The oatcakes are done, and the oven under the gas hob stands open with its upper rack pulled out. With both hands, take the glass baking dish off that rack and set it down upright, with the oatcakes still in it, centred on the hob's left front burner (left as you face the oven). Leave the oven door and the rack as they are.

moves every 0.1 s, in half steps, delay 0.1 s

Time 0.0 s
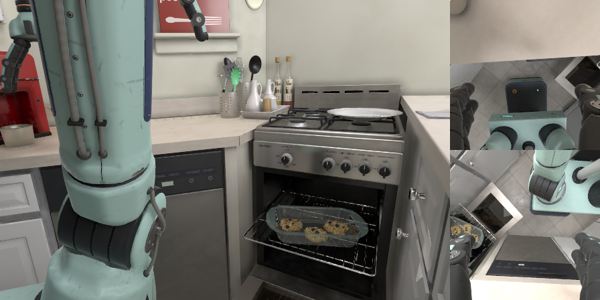C515 R466476375500600500403500475153t500408677i515590678m485590678e479454300 L375497434500600500597500525152t500592677i515409678m485409678e351458354

hold
R501502502t500504500i500497500m500497500 L503500500t500496500i500504500m500504500
R504506502t500507500i500493500m500493500 L507502500t500493500i500508500m500508500
R504506502t500510500i500490500m500490500 Lt500490500i500510500m500510500
Rt500510500i500489500m500489500 L504500499t500489500i500510500m500510500
Rt500509500i500489500m500489500 Lt500490500i500510500m500510500
Rt500508500i500489500m500489500 Lt500492500i500511500m500511500
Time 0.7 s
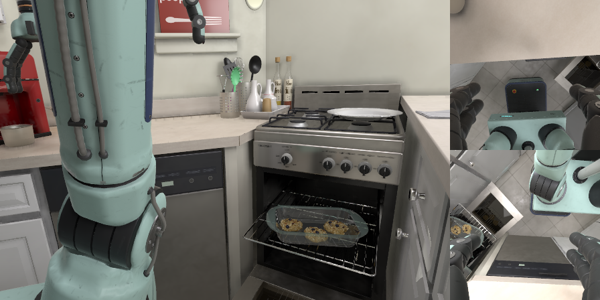C515 R467477375500600500403500475139t500418677i515580679m485580679e479454300 L376497434500600500597500525139t500582677i515420678m485420678e352458354

Rt500506499i500490499m500490499 Lt500494500i500511500m500511500
R500500500t500506499i500490499m500490499 Lt500495500i500511500m500511500
R501502502t500506500i500489500m500489500 Lt500494500i500511500m500511500
R506504505499502498500t500507500i500489500m500489500 Lt500493500i500511500m500511500
R513506508500504497500t500508500i500488500m500488500 Lt500492500i500511500m500511500
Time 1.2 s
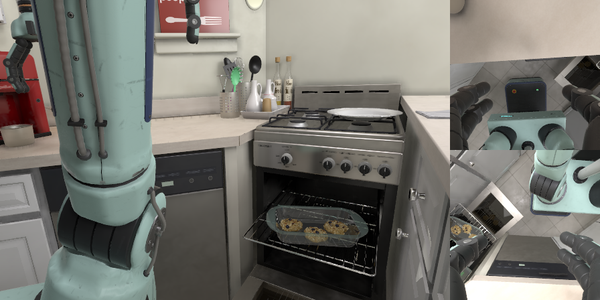C515 R467477375500600500403500475112t500429676i515564678m485564678e479454300 L376497434500600500597500525112t500571677i515436678m485436678e352458354

R517508510499504496500t500509500i500488500m500488500 Lt500492500i500511500m500511500
R521510512499506496500t500509500i500488500m500488500e509500509 Lt500491500i500512500m500512500
R526514518499508496500t500509500i500488500m500488500e514500512 Lt500491500i500512500m500512500
R533516521498508494500t500509500i500488500m500488500e512498513 Lt500491500i500512500m500512500
R535518521499508491500t500509500i500488500m500488500e511498515 Lt500491500i500512500m500512500
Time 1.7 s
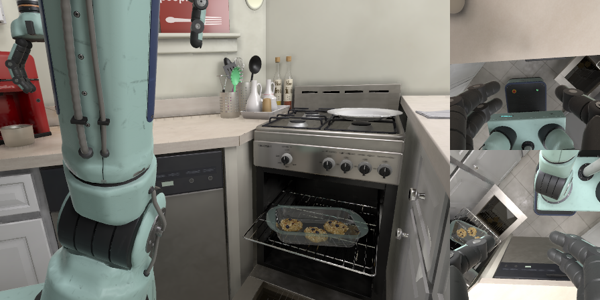C515 R472480378503600499402503480083t500442677i515546678m485546678e481454302 L376497434500600500597500525083t500559677i515453678m485453678e352458354

R538522525500510490500t500509500i500488500m500488500e513498515 Lt500491500i500512500m500512500
R543524528500512490500t500510500i500488500m500488500e513498518 Lt500490500i500512500m500512500
R547526530499512488500t500511500i500490500m500490500e513498521 Lt500489500i500512500m500512500
R548530532498512487500t500512500i500495500m500495500e514498522 Lt500489500i500512500m500512500
R552532534499514486500t500512500i500497500m500497500e515498524 Lt500489500i500506500m500506500
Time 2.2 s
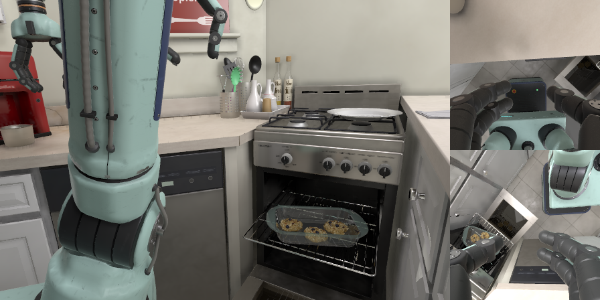C515 R483486385511599497401511489051t500456677i515529678m485529678e484453307 L376497434500600500597500525052t500545677i515470678m485470678e352458354

R554534537501514484500t500512500e518498524 Lt500489500i500505500m500505500
R555536539501514484500t500502500i500497500m500497500e516498525 Lt500488500
R558540542501514484500t500506498i500493498m500493498e516498528 Lt500488500
R559542544503514483500t500502500i500499500m500499500e517500530 Lt500495498i500504498m500504498
R559546544503512480500t500503500i500499500m500499500e515500531 Lt500498500i500500499m500500499
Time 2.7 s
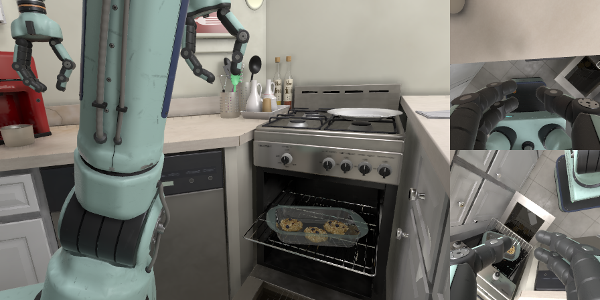C515 R498495395524597494403524502035t500468676i515525678m485525678e488452314 L376497434500600500597500525026t500527677i515478678m485478678e352458354

R559548546505512479500t500507499i500497500m500497500e514500532 Lt500498500i500501500m500501500
R557548548505512479500t500501500i500502500m500502500e513500535 Li500498501m500498501
R555550549506510481500t500501500e511500536 Lt500498500
R554552550507508480500i500504501m500504501e511500536
R552554551509508479500e510500537
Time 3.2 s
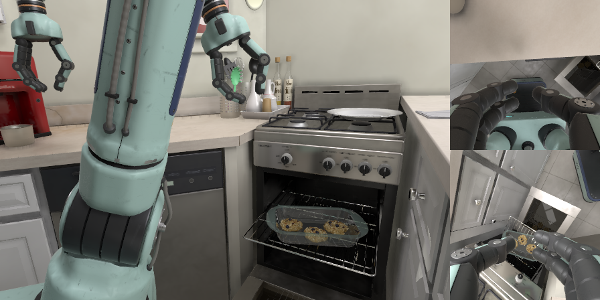C515 R514508407539592492409540513029t500473676i515524677m485524677e492452324 L376497434500600500597500525022t500523677i515479678m485479678e352458354

R548558552510506480500e508500539
R546558553510506480500e507502540
R540560552513504481500e505502541
R536562553514502482500e501502539
R532562551514500485500e499502540
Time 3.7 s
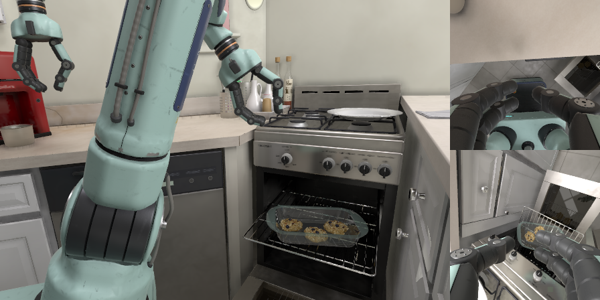C515 R527523421555584496419554523031t500473676i515526678m485526678e494452336 L376497434500600500597500525022t500523677i515479678m485479678e352458354

R526564550515498487500e498502541
R519564550516496488500e497502540
R514566547517496490500
R509568543517494493500
R504570539516494495500
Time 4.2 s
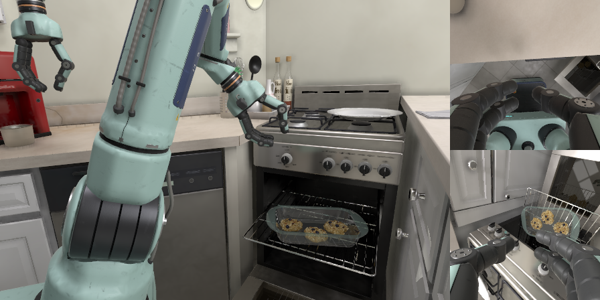C515 R534540435564576506426560529031t500473676i515526678m485526678e492453348 L376497434500600500597500525022t500523677i515479678m485479678e352458354

R498568534516494498500
R494568529516494501500e483502537
R492570523515496504500e480502537
R488574521516498508500e474504539 L499500498
R488572511515500511500e476504535
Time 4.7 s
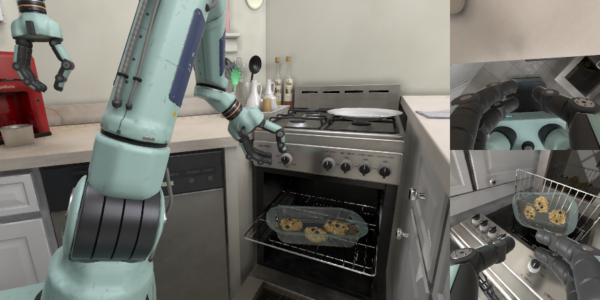C515 R534558444565574518426557534031t500473676i515526678m485526678e488454359 L376497434500600500597500525022t500523677i515479678m485479678e352458354

R490562503514504512500e480502530
R491560494515508514500e481504529
R493560490515510517500e481504529
R493554488513514518500e480504527
R497548485513518518500e482506526
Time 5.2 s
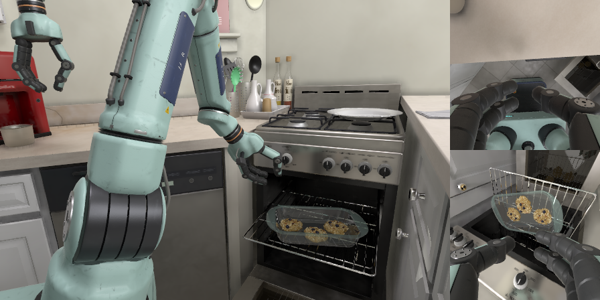C515 R532574445559577525423546544031t500473676i515526678m485526678e482455369 L376497434500600500597500525022t500523677i515479678m485479678e352458354

R500546483514522519500e483508525
R502544479514524519500e483506525
R505540476514524519500e485506523
R505536476513526518500e486508522
R507532475513528518500e486508522
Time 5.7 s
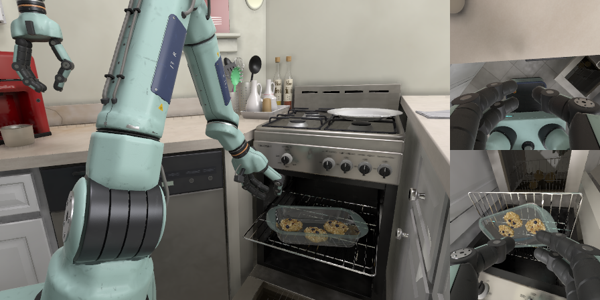C515 R531587440551583525427526563031t500473676i515526678m485526678e476457376 L376497434500600500597500525022t500523677i515479678m485479678e352458354

R508530477513530518500e486508522
R508526477513530518500e486510522
R509524479512530516500e488510521
R509520479513530515500e490510520
R509518479512530513500e490510520
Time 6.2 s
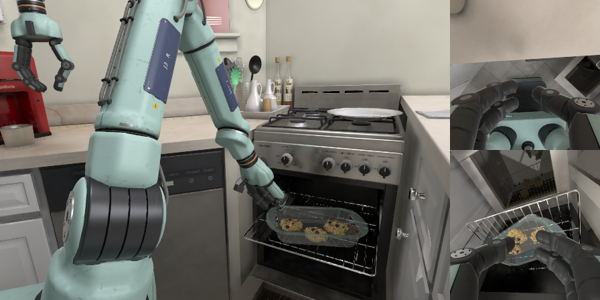C515 R533596434543588522446505584031t500473676i515526678m485526678e473459382 L376497434500600500597500525022t500523677i515479678m485479678e352458354

R509516479512528513500e491510519
R509514481512528513500e491510519
R509514481511526512500e491510519
R507510482510526510500e490510517
R508510484510526510500e492510516
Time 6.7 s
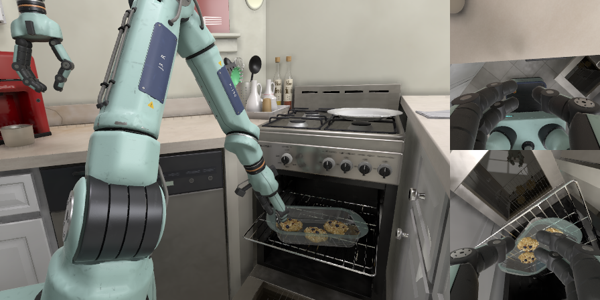C515 R535599429538590522468491594031t500473676i515526678m485526678e470462387 L376497434500600500597500525022t500523677i515479678m485479678e352458354

R507508485510524510500e493508515
R508506487510522510500e493508515
R506504488509520509500e492508513
R506504488508520507500e494508512
R505504489508518507500e495508511
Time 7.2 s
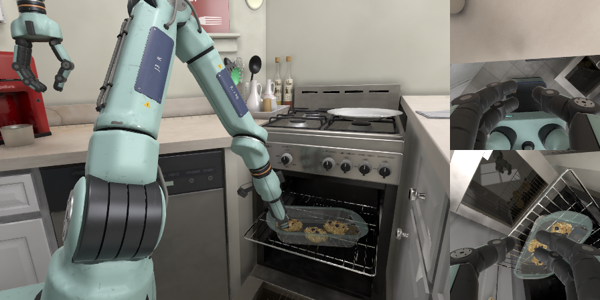C515 R537602425535591522492480598031t500473676i515526678m485526678e468464391 L376497434500600500597500525022t500523677i515479678m485479678e352458354

R506502491508516507500e494506509
R506500491506514505500e494506509
R504500492506514505500e496506508
R504500495504512505500e498504507
R504500495504510505500e498504507
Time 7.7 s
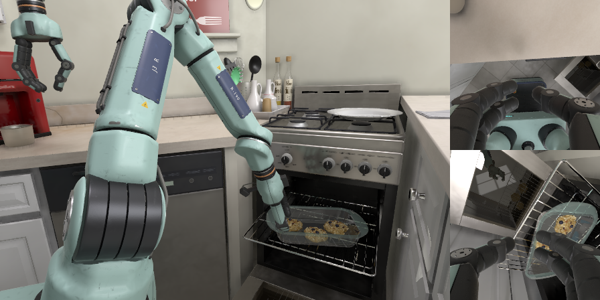C515 R538602423533592523508473596031t500473676i515526678m485526678e466466394 L376497434500600500597500525022t500523677i515479678m485479678e352458354

R502500496504508502500
R502500496504506502500e498504504
R502500499501504502500
R502500499501502502500
hold
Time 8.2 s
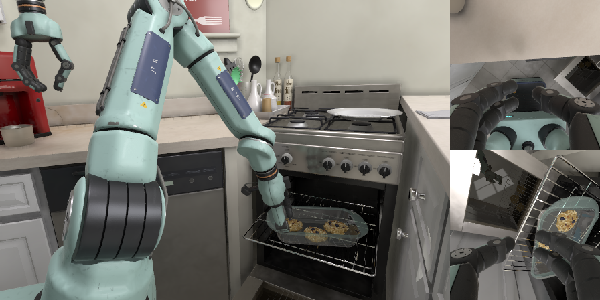C515 R539602422532592523515471595031t500473676i515526678m485526678e466466395 L376497434500600500597500525022t500523677i515479678m485479678e352458354

hold
R503504508500500503500 L507504500502504499500
R509510516499500506500 L517508500504510499500
R521518529499498508500 L532514499508516497500
R527526540497498512500 L543522501510522497500
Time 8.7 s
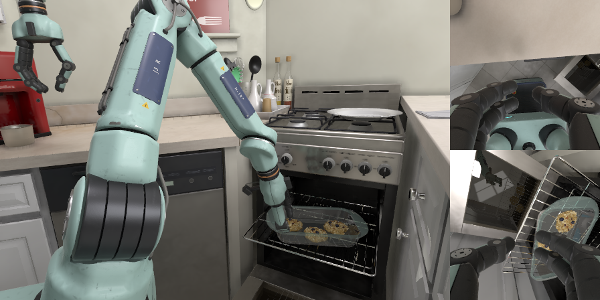C515 R540603423530593523516471594031t500473676i515526678m485526678e468467396 L377498434500600501597499522022t500523677i515479678m485479678e352457353

R531536549496498515500 L553528501514530495500
R529544550496498515500 L563532501516534495500
R520552537498498511500 L563532499518534494500
R510556525 L563532499518536494500
R505552514 L559532499518536494500
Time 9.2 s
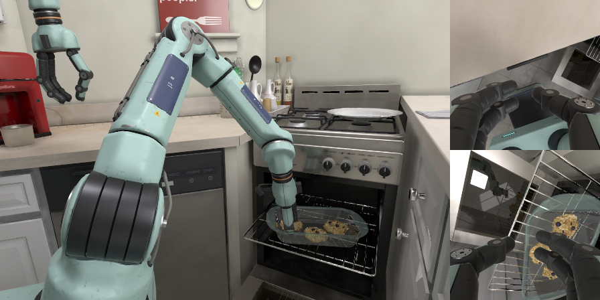C515 R547614434519596520517476596031t500473676i515526678m485526678e475481409 L392505435505599513600495496022t500523677i515479678m485479678e350454347

R503544510 L559532499518534494500
R501536509 L557532500520534493500
R500526510t500501501i500498500m500498500 L556532499519536491500
R501518509t500504501i500494500m500494500e501518512 L554534500520536493500
R500510507e499514508 L554534500520534493500
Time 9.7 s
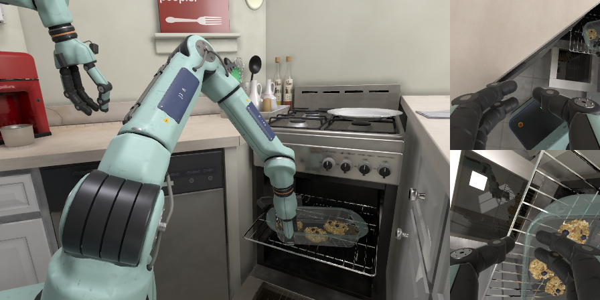C515 R548625437518596521517476596031t500473676i515526678m485526678e480489414 L406513435515596524594494466022t500523677i515479678m485479678e348453343

Rt500506500i500494500m500494500 L553532498520534493500
R500500500t500506500i500494500m500494500 L549532499520534493500
Rt500506500i500494500m500494500 L546532499521534492500
Rt500506500i500494500m500494500 L546534499521534492500
Rt500506500i500494500m500494500 L543532498522534494500
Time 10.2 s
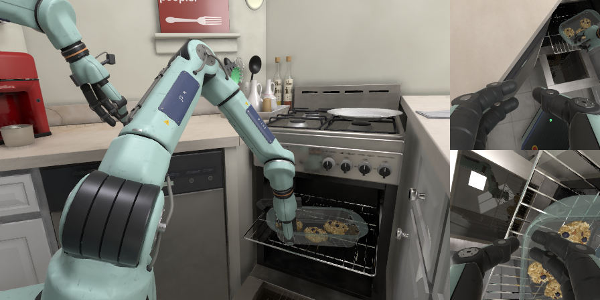C515 R548627438518596521517476595016t500480677i515518678m485518678e480491415 L421522435529590533579497438022t500523677i515479678m485479678e345453342

Rt500506500i500494500m500494500 L540532498522532494500
Rt500506500i500494500m500494500 L539532499522532494500
Rt500506499i500499499m500499499 L536534499523532491500
R498500497500498500500t500507497i500494497m500494497 L533534498523532491500
R496500491500494500500t500514492i500488494m500488494 L530532498524532492500
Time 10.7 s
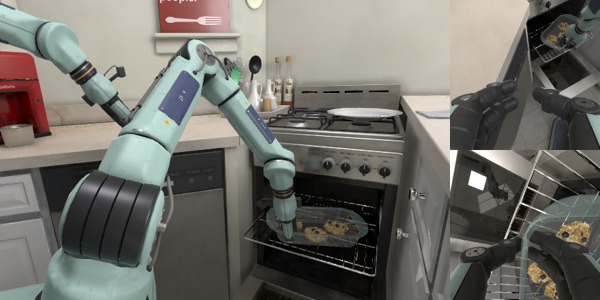C515 R548627439518596521517476595002t500488678i515512679m485512679e480491415 L433531435546579539555509417022t500523677i515479678m485479678e342454345

R492500486500490500500t500519489i500482492m500482492 L528532497524532492500
R490498480500486500500t500518490 L525532497526530491500
R490498473498482501500 L525534497526530491500
R491498464498478501500 L526538496526530491500
R494496458496472501500m500485494 L529544496527528493500
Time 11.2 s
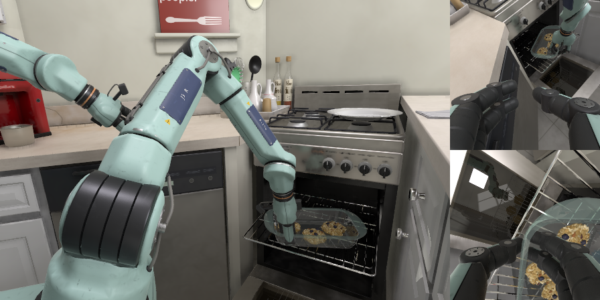C515 R546627434516596522507476597000t500489676i515511678m485510678e482489413 L442539434563567540531526409022t500523677i515479678m485479678e336458353

R499496451490468500500 L534548495529528492500
R510498449489468498500 L540552493530526493500
R516498451489466498500 L541558492530524493500
R526498454492466499500e518508501 L547564490532524494500
R529498459492466499500t500519490m500488494e520512503 L551570492532524494500
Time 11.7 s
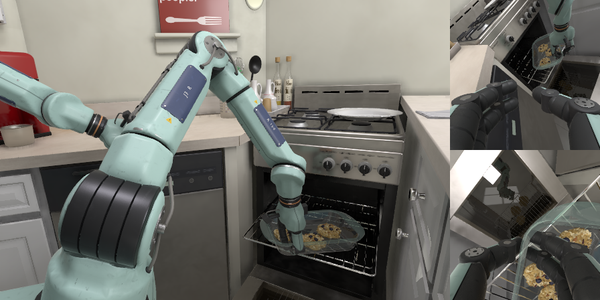C515 R547627422511598519480483597000t500488676i515511678m485508678e487487410 L452552432576552539511548413022t500523677i515478678m485478678e334468367

R533498464490466497500 L556572492532522496500e557546558
R537498466490466497500 L557576490532520496500e569550554
R537498473493470498500 L560578491535518497500e573558553
R534498478495474496500i500482492m500490495 L559580492535516497500e573566553
R528498484498478497500 L553570491530514498500e566564546
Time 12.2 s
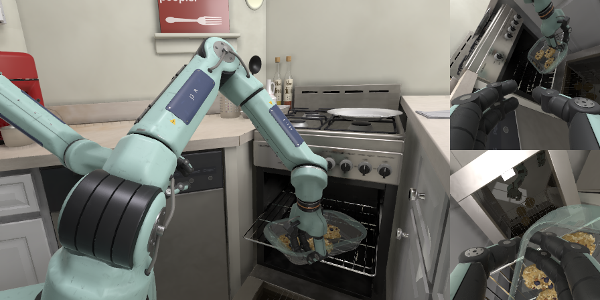C515 R556627412507599515453490587000t500488676i515512678m485508677e493491410 L467571430585538536497572431022t500523677i515478678m485478678e349482383

R522498486499482498500 L546558491523512498500e555558534
R516498491499488498500 L532542494516508498500
R509498496499492498500 L520528497512504499500
R504498499 L509514499
R502498499
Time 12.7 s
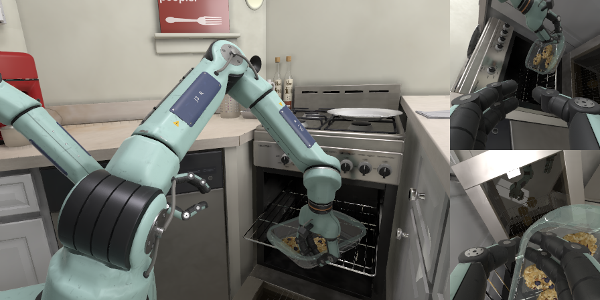C515 R561627410506599515441491580000t500488676i515512678m485508677e497493409 L478585428589530535493584447022t500523677i515478678m485478678e362495391

L500500500500500500500
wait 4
R499496498
hold
hold
hold
R500496500500504500500t500510495i500490496m500495498 L503506500503502500500t500501500i500498500m500499500
R500496500500508500500t500501500i500499500m500499500 L510514500507504500500
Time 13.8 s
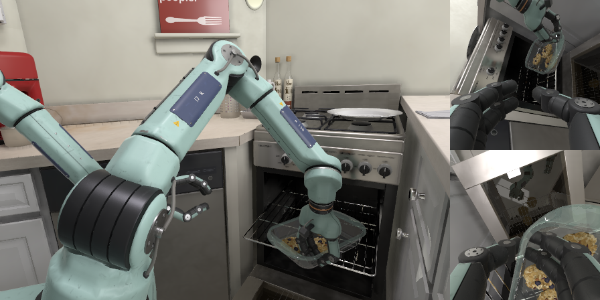C515 R561627409506599515441491580000t500488676i515512678m485508677e497493409 L478585428589529535492585448022t500523677i515478678m485478678e362496391

R500496497499512498500t500499500i500501500m500501500 L519528499512506499500i500499500
R500496497499514498500 L526540498516510498500t500501500m500499500
R500498497500514500500t500500499i500501499m500500499 L537556500522514496500
R500498497500512500500t500499499i500501499m500500499 L543568501526516496500
R500492497t500495500i500505500m500504499 L547576500529516496500
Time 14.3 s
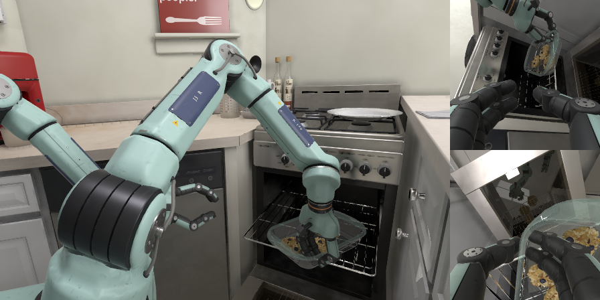C515 R561626409507599514450491586004t500486677i515513678m485511678e496492409 L484594428592524531490591459025t500524677i515477678m485477678e368506396

R503480498t500491500i500508500m500509499 L552576500532516496500e555592514
R510464497500500497500t500489500i500510500m500515499 L556576499532518496500e564594506
R521456502501500492500t500491500i500509500m500513500 L560576501529516496500
R546466519504500482500m500508501 L562568504525514497500
R567484538507500473500m500502501 L566556506519510499500
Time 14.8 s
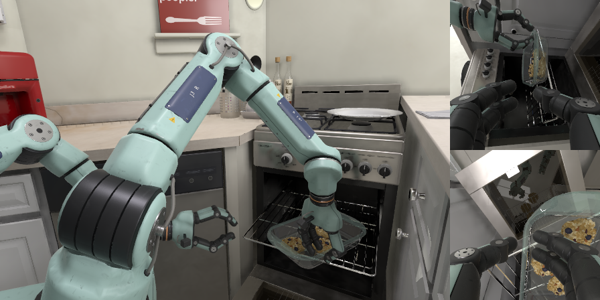C515 R564620408511598515452492588026t500475676i515523678m485524677e494488407 L499614428597513521489599487025t500525677i515477678m485477678e382532399

R581498547508500467500 L569540509512506499500
R584500548507500465500e503528520 L567526511507502500500
R585500549507500463500e500538527 L563514511503500500500
R584500550509500461500e503540525 L557508510
R580500546509500464500e504546526 L551504510
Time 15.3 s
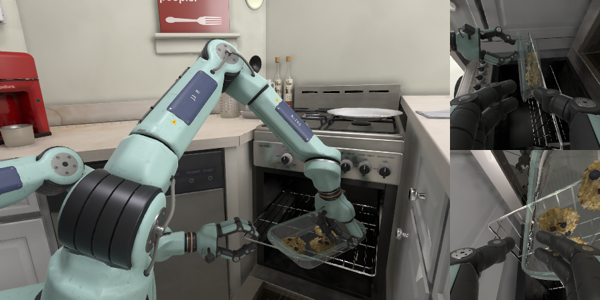C515 R585618420537590521451500587031t500473677i515526678m485526678e495493411 L516624430598510516490599499025t500525677i515477678m485477678e396549394

R573502543506500468500e494562539 L543502508
R560514535506500474500e486578549 L533502508
R546524529506500478500e485584548 L526502506
R526532516504500485500 L520500503
R509536509t500502500i500498500m500499500 L511500502t500498500i500502500m500502500
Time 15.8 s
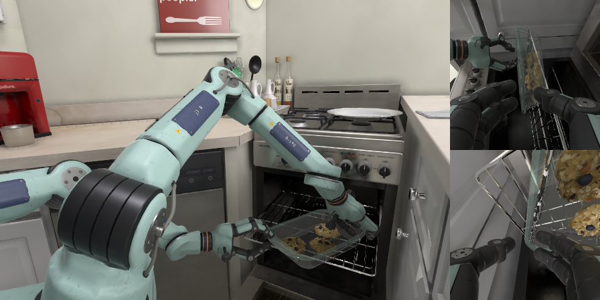C515 R603620430558577525452508587031t500473677i515526678m485526678e495508420 L527625432598511517490599498025t500525677i515477678m485477678e404555389

R498528504t500505500i500495500m500495500 L506500501t500494500i500505500m500505500
R496518505 Li500505500
Rt500505500i500495500m500495500 L500500500t500494500i500505500m500506500
R498502501t500505500i500495500m500495500 Lt500494500i500505500m500506500
Rt500505500i500495500m500495500 Lt500494500i500505500m500506500
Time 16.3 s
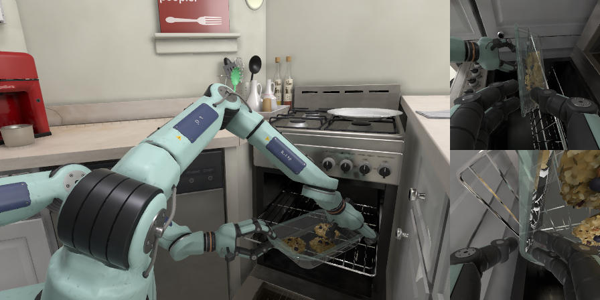C515 R604626432561575525452509588022t500478676i515521678m485522678e494517423 L529625432598511517490599498014t500519677i515482678m485482678e405556388

Rt500505500i500495500m500495500 Lt500494500i500506500m500501500
Rt500505500i500499500m500495500 Lt500494500i500501500
Rt500505500m500495500 Lt500497500i500502499m500502499
Rt500505500m500495500 Lt500493497i500507497m500509497
Rt500505500m500495500 Lt500487493i500514494m500515494
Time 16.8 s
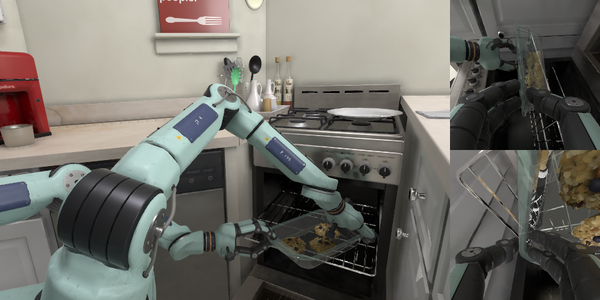C515 R603626432561575525452509587009t500485676i515518679m485515678e493517423 L528625432598510517490599498005t500511677i515484679m485484679e405556388

Rt500505500m500495500 Lt500482489i500519492m500519492
Rt500499500m500498500 Lt500483490i500517493m500517493
Rt500506497i500493498m500495498 Lt500482491i500517493m500517493
Rt500514493i500487495m500489495
Rt500520489i500483493m500485492
R500500500t500519490
hold
Rt500518491m500486494
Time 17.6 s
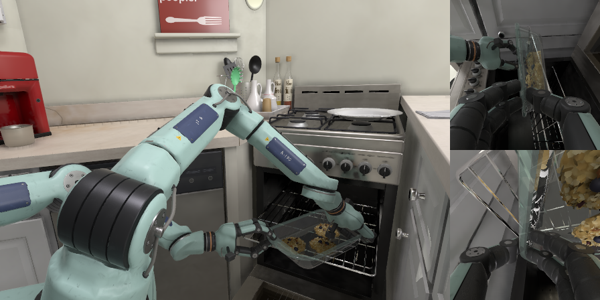C515 R604626432561575526452509588001t500490676i515516678m485510677e494517423 L529625432598510517490599498001t500510676i515486678m485486678e405556388

R500500500
hold
R500498500500500500500 L499500498
R500496500503500500500 L499498498503500500500
R500492500507500500500 L499492498507500500500
R499484498512500499500 L499486498511500502500
R499474496514500499500 L496476498516500501500
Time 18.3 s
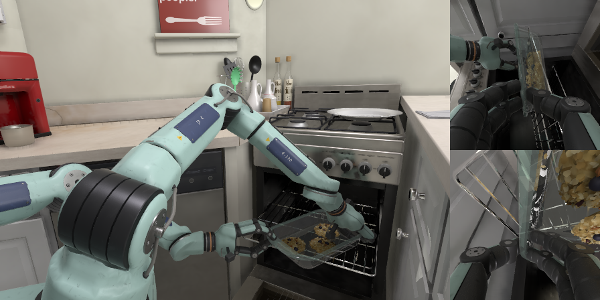C515 R603626432560575529452505588000t500490676i515516678m485510678e494517423 L529625432598510517490599501001t500511676i515486678m485487678e405556388

R498468494519502499500 L498466497522502499500
R496466491519502499500i500487495m500484493 L495462496520502500500m500512495
R491460487514500499500 L490460490516500501500t500480490i500518492m500509496
R488460487509500499500 L489462488512500499500
R490470490504500499500 L492474489
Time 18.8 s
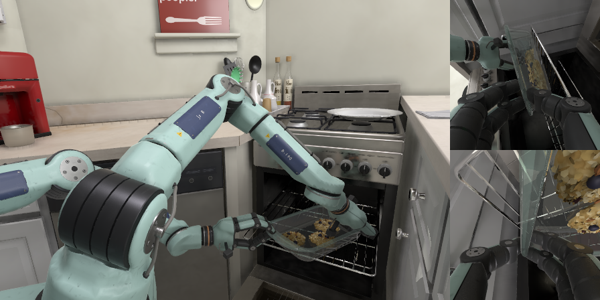C515 R602618430561570538453493588000t500490676i515514677m485511678e496511420 L527617430598508518489598515002t500512677i515485678m485491677e404548389

R494486495 L495486494
R498492497 L498490497
hold
Ri500489496m500483492
hold
L499498498504500499500
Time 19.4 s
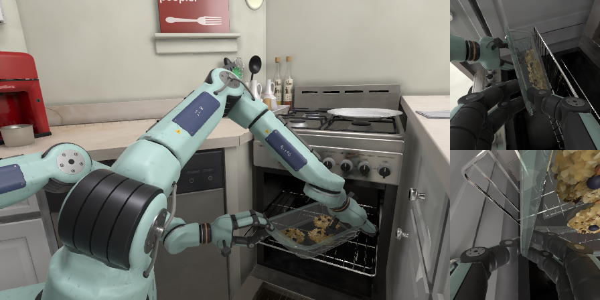C515 R601616429560569539452492588000t500490676i515514677m485511678e495507419 L526614429598507518490598516002t500512677i515485678m485491677e403545390

R499494498502502499500
L500496500
R499492498
hold
Lt500479489i500519492m500508497
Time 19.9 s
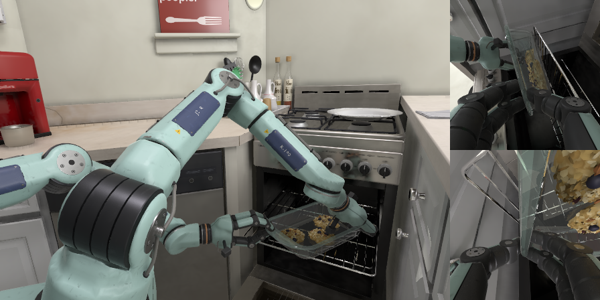C515 R601615429561569539453492588000t500490676i515514677m485511678e495507419 L526614429598507518490598517002t500512677i515485678m485491677e403545390

R497496500
L499496498
R494494495 L494494495
R487490489 L488492487
R479484481502500499500m500482491e487492502 L479488478503500500500
R468482474502498499500 L470484470
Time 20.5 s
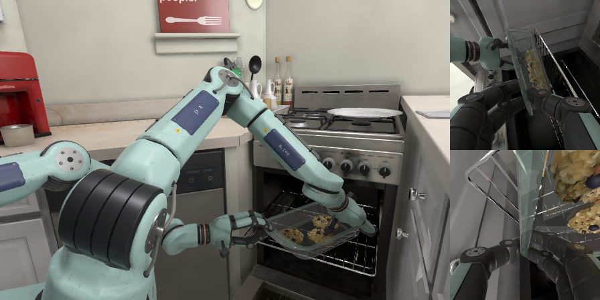C515 R600614428561569539453492588000t500490676i515514677m485511678e495506418 L525614428598507518490598517002t500512677i515485678m485491677e402544391

R460478462502498499500 L460478462506498501500
R452470458 L453472453e474446509
R447454454503498498500 L448456449e469434508
R444438457504498499500 L446438450504498499500e462424505
R453414470503498500500 L456414463e460412499
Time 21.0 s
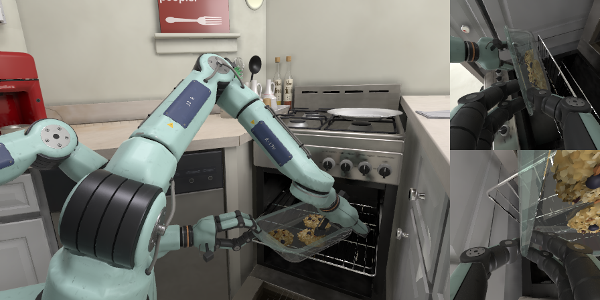C515 R588607418560568542451491587000t500490676i515514677m485511678e490498416 L513606417598507520489598519002t500512677i515485678m485491677e395531393

R465396486 L466398478e463404490
R476386500500498500500i500490497 L478386494503500500500m500507498e467402482
R482386506e438420446 L486384501e466404473
R488386507e426450470 L488382504503500500500e468406469
R487384512502498499500e421464476 L489384505503498500500e467410465
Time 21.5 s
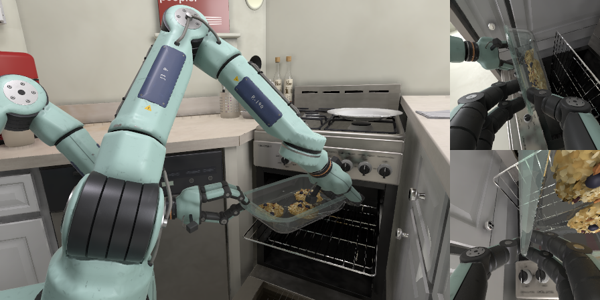C515 R581580416559568543450490586000t500490676i515514677m485511678e477475403 L506580413597507522489597519002t500512677i515485678m485491678e385507391

R487382519e430460465 L489384508e468414459
R488384528500496497500e441458454 L490386510503496500500
R491390541500492497500e452466458 L495390516503492500500
R493398555502488499500e465478469 L496400522503488500500
R493406569502486499500e477488482 L498406528504486499500
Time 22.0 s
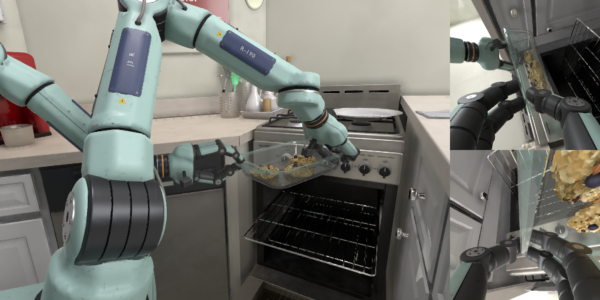C515 R578552423557568546445489583000t500490676i515513677m485511678e460464393 L503551417596507527487597519002t500512677i515485678m485491678e377485380

R494412576502484499500e487492489 L501412532504484499500
R493416579503484498500e495496494 L502416533503482500500
R493418579503484498500e502498493 L503420535503482500500
R493418579504482499500e509498496 L504420536504482499500
R493420582504482499500e517500500 L505422538506482501500
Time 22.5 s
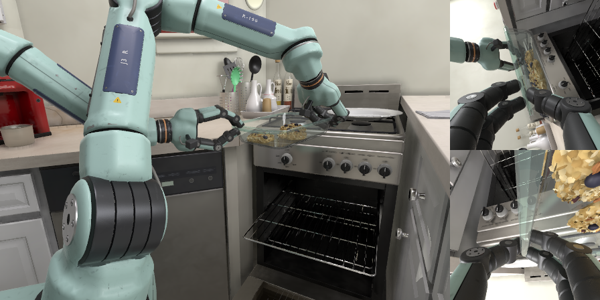C515 R576530444549568555433489574000t500490676i515513677m485511678e457462390 L503530426591506541485597518002t500512677i515485678m485491678e375472369

R499428587503484498500e528502504 L512428543504482502500
R504438594503484498500e538508512 L519438553503484500500
R513456599502486499500 L527456567503486500500
R521472604502488499500 L533474575503488500500m500506498
R525484603504490499500i500491496m500481490 L535488576503488500500
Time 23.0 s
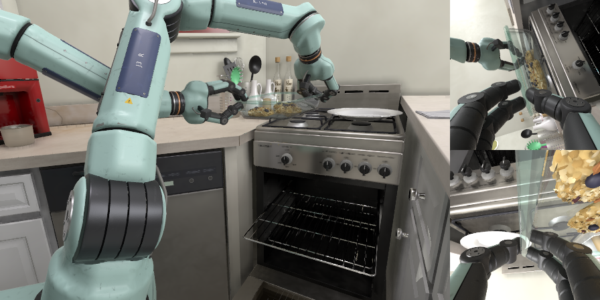C515 R578516469540568561423488563000t500490676i515513677m485511678e465465393 L508515440584506554482597517002t500512677i515485679m485491678e381469362

R526490597504490499500 L537496575503490500500
R529494590503492498500 L536498570503492500500
R526496587503492498500 L535498571503492500500
R524498584503494498500 L532502568503492500500
R524502577503494498500 L530506562503492500500
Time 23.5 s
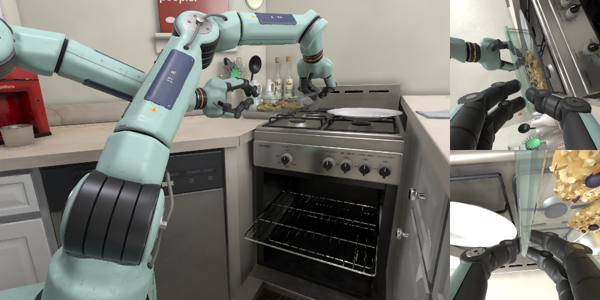C515 R585515494535568565419488557000t500490676i515513677m485511678e482478404 L518514460579506561481597515002t500512677i515485679m485491678e394480367

R520514565504494499500 L525518551
R513530542 L516534535
R506538522 L505544521503498500500
R501536512 L501542512
R502528506 L502534506
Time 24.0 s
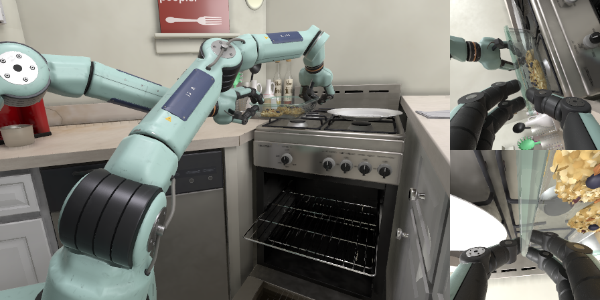C515 R589523507533567566417487554000t500490676i515513677m485511678e495491409 L523522470577506563481597515002t500512677i515485679m485491678e402493372

R501518502 L500524503
R500508500 L498512501
L497502500
R499496498
hold
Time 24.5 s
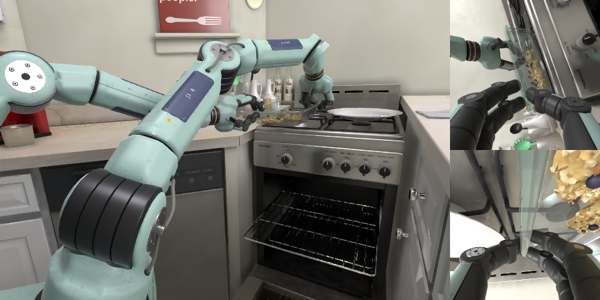C515 R589528507533567567417487554000t500490676i515513677m485511678e494492411 L524527471577505564481597515002t500512677i515485679m485491678e404497374

Ri500492497
hold
hold
L498496497t500478488i500520491m500505498
L496494495
hold
hold
hold
R499494498
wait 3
R498494497
hold
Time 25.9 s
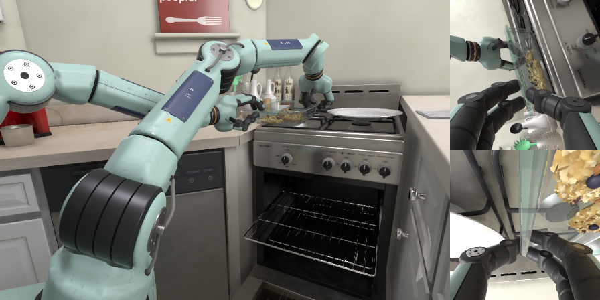C515 R589528507533567567417487554000t500490676i515514677m485511678e494492411 L523527471577505564481597515002t500512677i515485679m485491678e403497374

hold
hold
R498494501490500493500t500514493i500494498m500484492 L499496498490500497500
R500498503479500488500t500506497i500498499m500494497 L499496498481500491500
R501500504475500486500t500499500i500500499m500501500 L499496498476500488500
R500498503475500486500i500500499 L497498500476500488500
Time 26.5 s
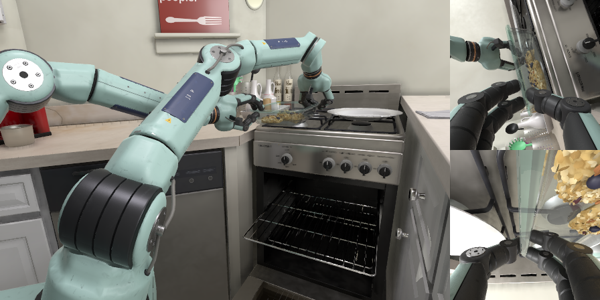C515 R589528507535570562416495554000t500490676i515515677m485511678e494494412 L523527471577507563484598508002t500512676i515485678m485490678e403496374

R500500500482500489500t500499500i500499500m500501500 L497498500483500490500
R500500500490500493500i500499500m500501500 L496498498491500494500
R502492499t500498500i500501500m500503500 L498500497496502498500i500517493m500509497
R502482496497500500500t500492499i500505499m500507500
R499466488t500486500i500510500m500510501
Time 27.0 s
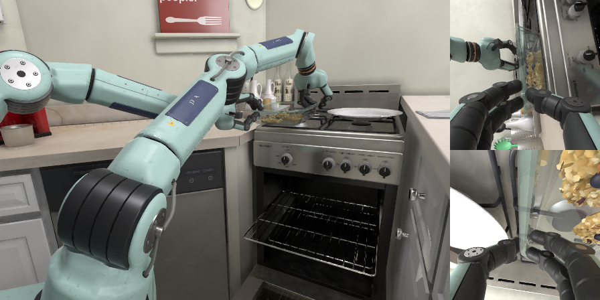C515 R589527508541575552416509554006t500487676i515518678m485513678e498499413 L523527471578510562492600495001t500512676i515488678m485488678e401497376

R493456480t500486500i500513500m500511500 L500496497
R486464471500500503500t500491501i500508501m500508500
R479484464498500504500i500503501m500505500
R476496460496500505500i500498500
R472496458496500505500i500497500
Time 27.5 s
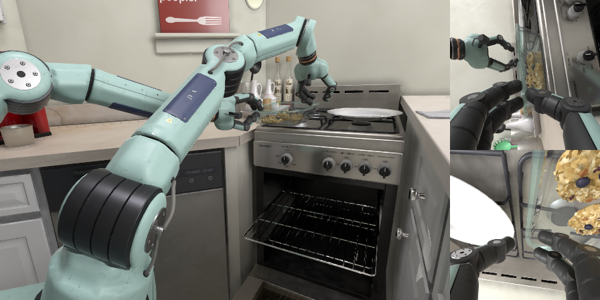C515 R587520502540576551416508554032t500472677i515529678m485525678e495493411 L523527471578510562492600495001t500512676i515488678m485488678e400497376

R466496446495500506500
R456498433496500508500
R451498422494502509500
R447500417493502510500
R446500416493500510500
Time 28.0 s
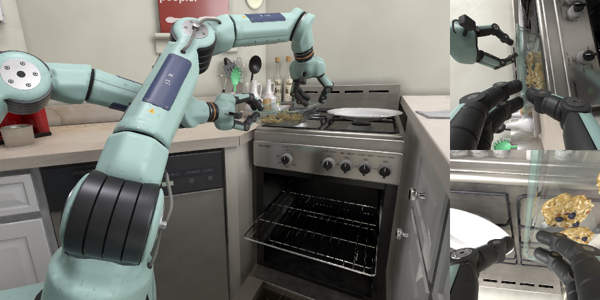C515 R577519487535580549416504553032t500472677i515526678m485526678e479479406 L523527471578510562492600495001t500512676i515488678m485488678e400497376

R450498420494500509500
R458504432494502509500
R467516448493502508500
R478528466
R488534484
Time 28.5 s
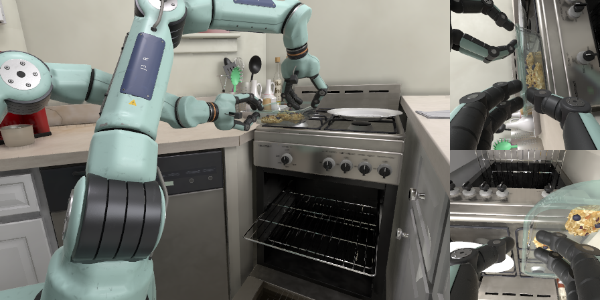C515 R565521468529584546416500554032t500472677i515526678m485526678e465467396 L523527471578510562492600495001t500512676i515488678m485488678e400497376

R495530496t500504500i500497500m500497500
R495522504t500505500i500495500m500495500
R495512504t500505500
Rt500505500i500495500m500495500
Rt500505500i500495500m500495500
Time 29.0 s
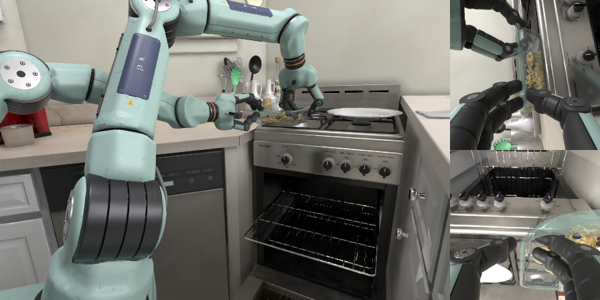C515 R563528466529585545416500554025t500476677i515523678m485523678e463467397 L523527471578510562492600495001t500512676i515488678m485488678e400497376

Rt500505500i500495500m500495500
Rt500505500i500495500m500495500
Rt500505500i500495500m500495500
Rt500505500i500495500m500495500
Rt500505500i500495500m500495500
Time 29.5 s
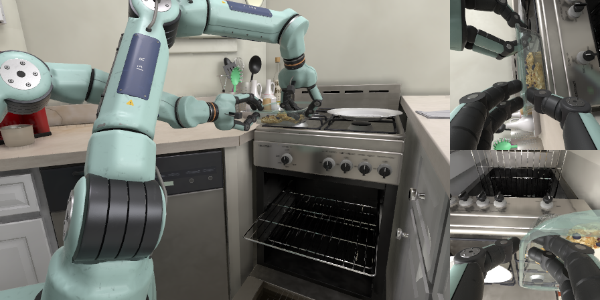C515 R563528466529585544416500554010t500484677i515516678m485515678e463467397 L523527471578510562492600495001t500512676i515488678m485488678e400497376

Rt500505500i500500499m500495500
Rt500501500i500501500m500495500
Rt500504498i500495498m500497498 Li500515493m500510496
Rt500511495i500488496m500492496 L500498500
R504500502t500518491i500484494m500486493 L502498503
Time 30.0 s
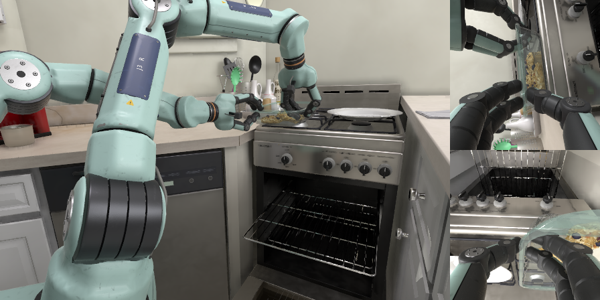C515 R563528467529585545416500554003t500487677i515514678m485511678e463467397 L523527471578510562492600495001t500512676i515488678m485488678e400497376

R509498506t500520490i500484494m500485493 L508498507
R515498511 L514498512
R519500516 L520500517497500500500t500489495i500508497m500505498
R524500520500502500500 L525502521497502500500t500501500i500501500m500501500
R528500524500504500500 L528500524i500499500m500499500
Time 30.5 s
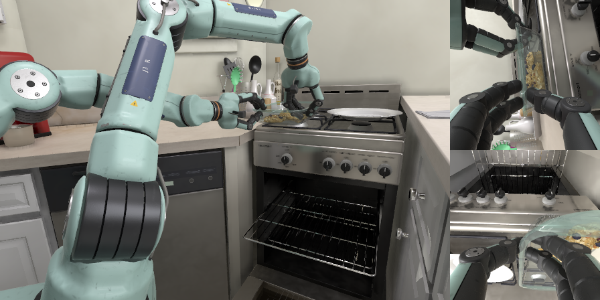C515 R566528469529585544416500554000t500489676i515513678m485510677e466469398 L526527473578510562492599494001t500512676i515487678m485487678e403501377

R527498527500508500500 L530500528
R527496527502510499500 L526500526t500499499i500498500m500499500
R526498533500514497500 L513502515t500500499m500499500
R525498538500516497500 L502500503t500505500i500495500m500495500
R522498541502512499500 L495498496t500510500i500492500m500491500
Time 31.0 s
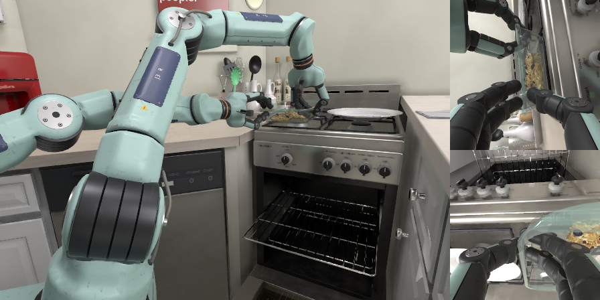C515 R574528477532585541421500562000t500489676i515511678m485511678e473476404 L533527479578511561492599493006t500514676i515485678m485485678e411517379

R521498536500508500500 L489496491t500513500i500489500m500489500
R519498533 L480498483t500509500i500492500
R515500531 L468496476m500496500
R512500526 L456494473
R511500522502502499500 L444494471
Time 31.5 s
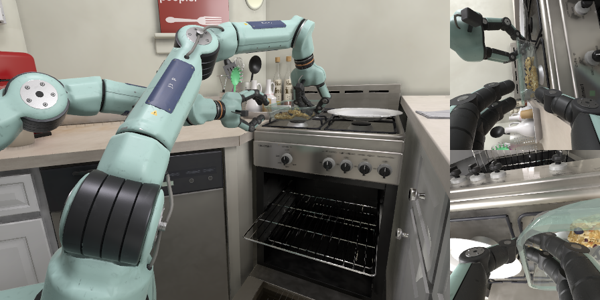C515 R579528486534585540424500565000t500488676i515511677m485511678e482484409 L527526475578510561492599494030t500527676i515475678m485475678e405507379

R509500519 L428494473
R506500515 L417492474
R505500511 L409492477
R503500508 L410492479
L424492481
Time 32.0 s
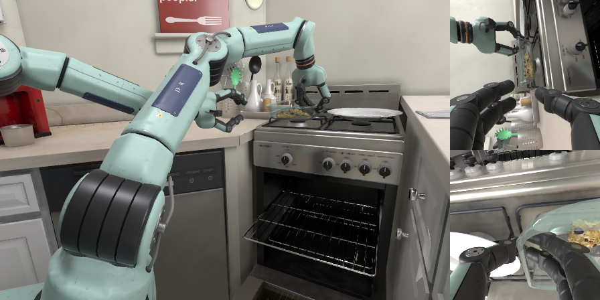C515 R581528490534585540424500566000t500488676i515511677m485511678e487488410 L507524469578510562492599494030t500527676i515474678m485475678e387487378

L439494485
R501500502 L460498489
L475498496
L489500498
hold
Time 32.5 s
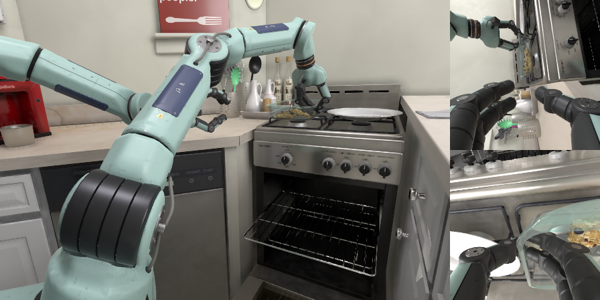C515 R581528490534585540424500565000t500488676i515511677m485511678e487488410 L495523466578510561492599494030t500527676i515474678m485475678e374480377

L500500500
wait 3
L501500502
hold
L501502502
hold
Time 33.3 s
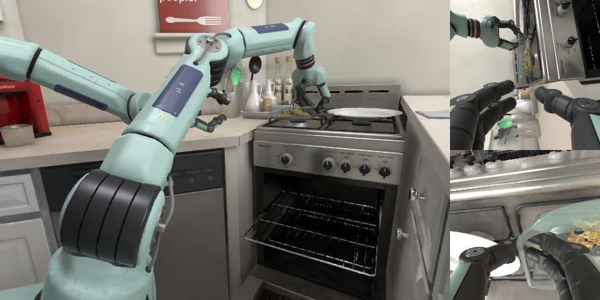C515 R581528490534585540424500565000t500488676i515511677m485511678e487488410 L495523466578510561492599493030t500527676i515474678m485475678e373480377

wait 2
R500500500500500500500t500510496i500494498m500492497
R502500499500498500500t500500499i500499500m500499500
R502500499499494498500t500499500i500501500m500501500
R502500499499492498500
R502500499500490500500t500500499i500501500m500501500
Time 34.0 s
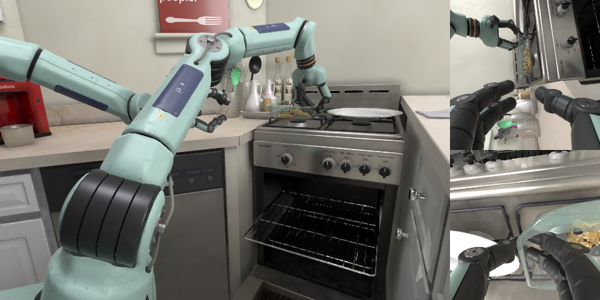C515 R581528490534585541423500564003t500486677i515512678m485512678e488488410 L495524466578510561492599493030t500527676i515474678m485475678e373480377

R503500498500488500500i500501500m500502500
R503500498500488500500t500495500i500505500m500506500
R502498499500490500500t500490500i500509500m500509500
R502490499t500488500i500514499m500511500
R499478496t500488500i500513500m500512500
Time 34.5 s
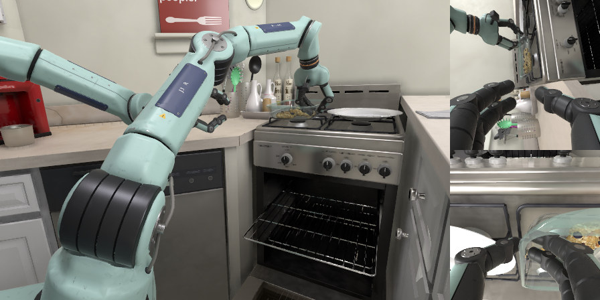C515 R582528490530585543417500556013t500482676i515517678m485517678e490487409 L495524466578510561492599493030t500527676i515474678m485475678e373480377

R499458491t500490500i500510500m500510500
R495442484m500507500
R486432463
R476428443
R468438429
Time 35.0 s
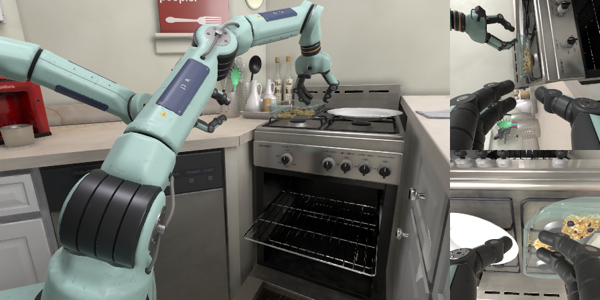C515 R581517486529585544417500555040t500468676i515530678m485530678e492483404 L495524466578511561492599493030t500527676i515474678m485475678e373480377

R466452423 L499498498
R466462423
R467464428
R471470437
R478478449e467474472
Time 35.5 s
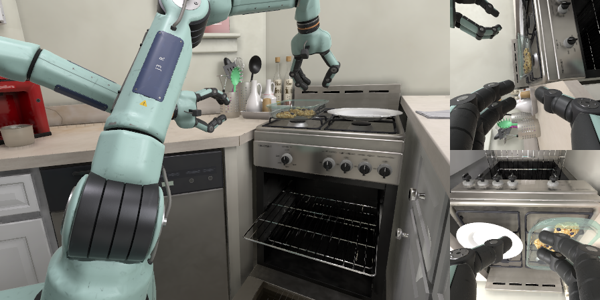C515 R573504468530585545417500555040t500468676i515531678m485530678e477466392 L495523466578510561492599493030t500527676i515474678m485475678e373480377

R486484463e477484482
R491488477e486490488
R493494488e495494494
Re499500498
hold
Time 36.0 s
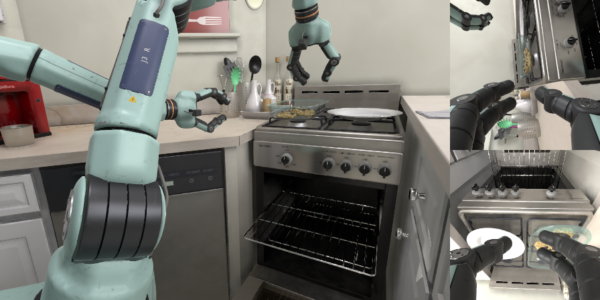C515 R568499458529585544417500555040t500468676i515531678m485530678e471461387 L495523466578510561492599494030t500527676i515474678m485475678e373480377

hold
hold
hold
hold
hold
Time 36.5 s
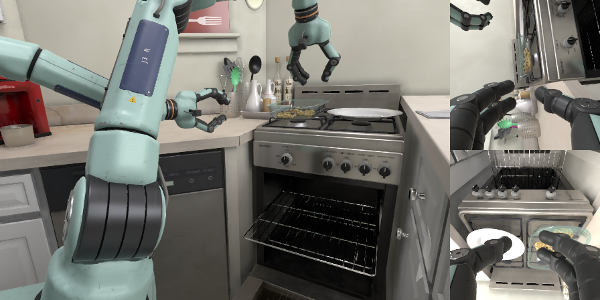C515 R568499458529585544417500555040t500468676i515531678m485530678e472462387 L495523466578510561492599493030t500527676i515474678m485475678e373480377

hold
hold
hold
hold
hold
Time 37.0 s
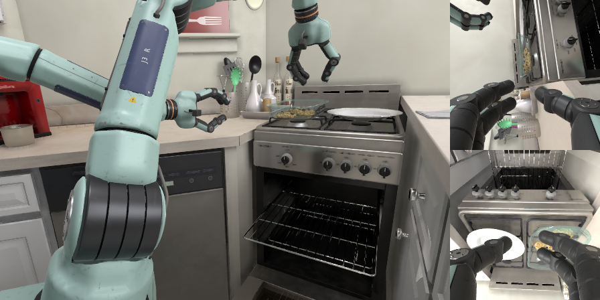C515 R568499458529585544417500555040t500468676i515531678m485530678e472462387 L495523466578510561492599493030t500527676i515474678m485475678e373480377

done
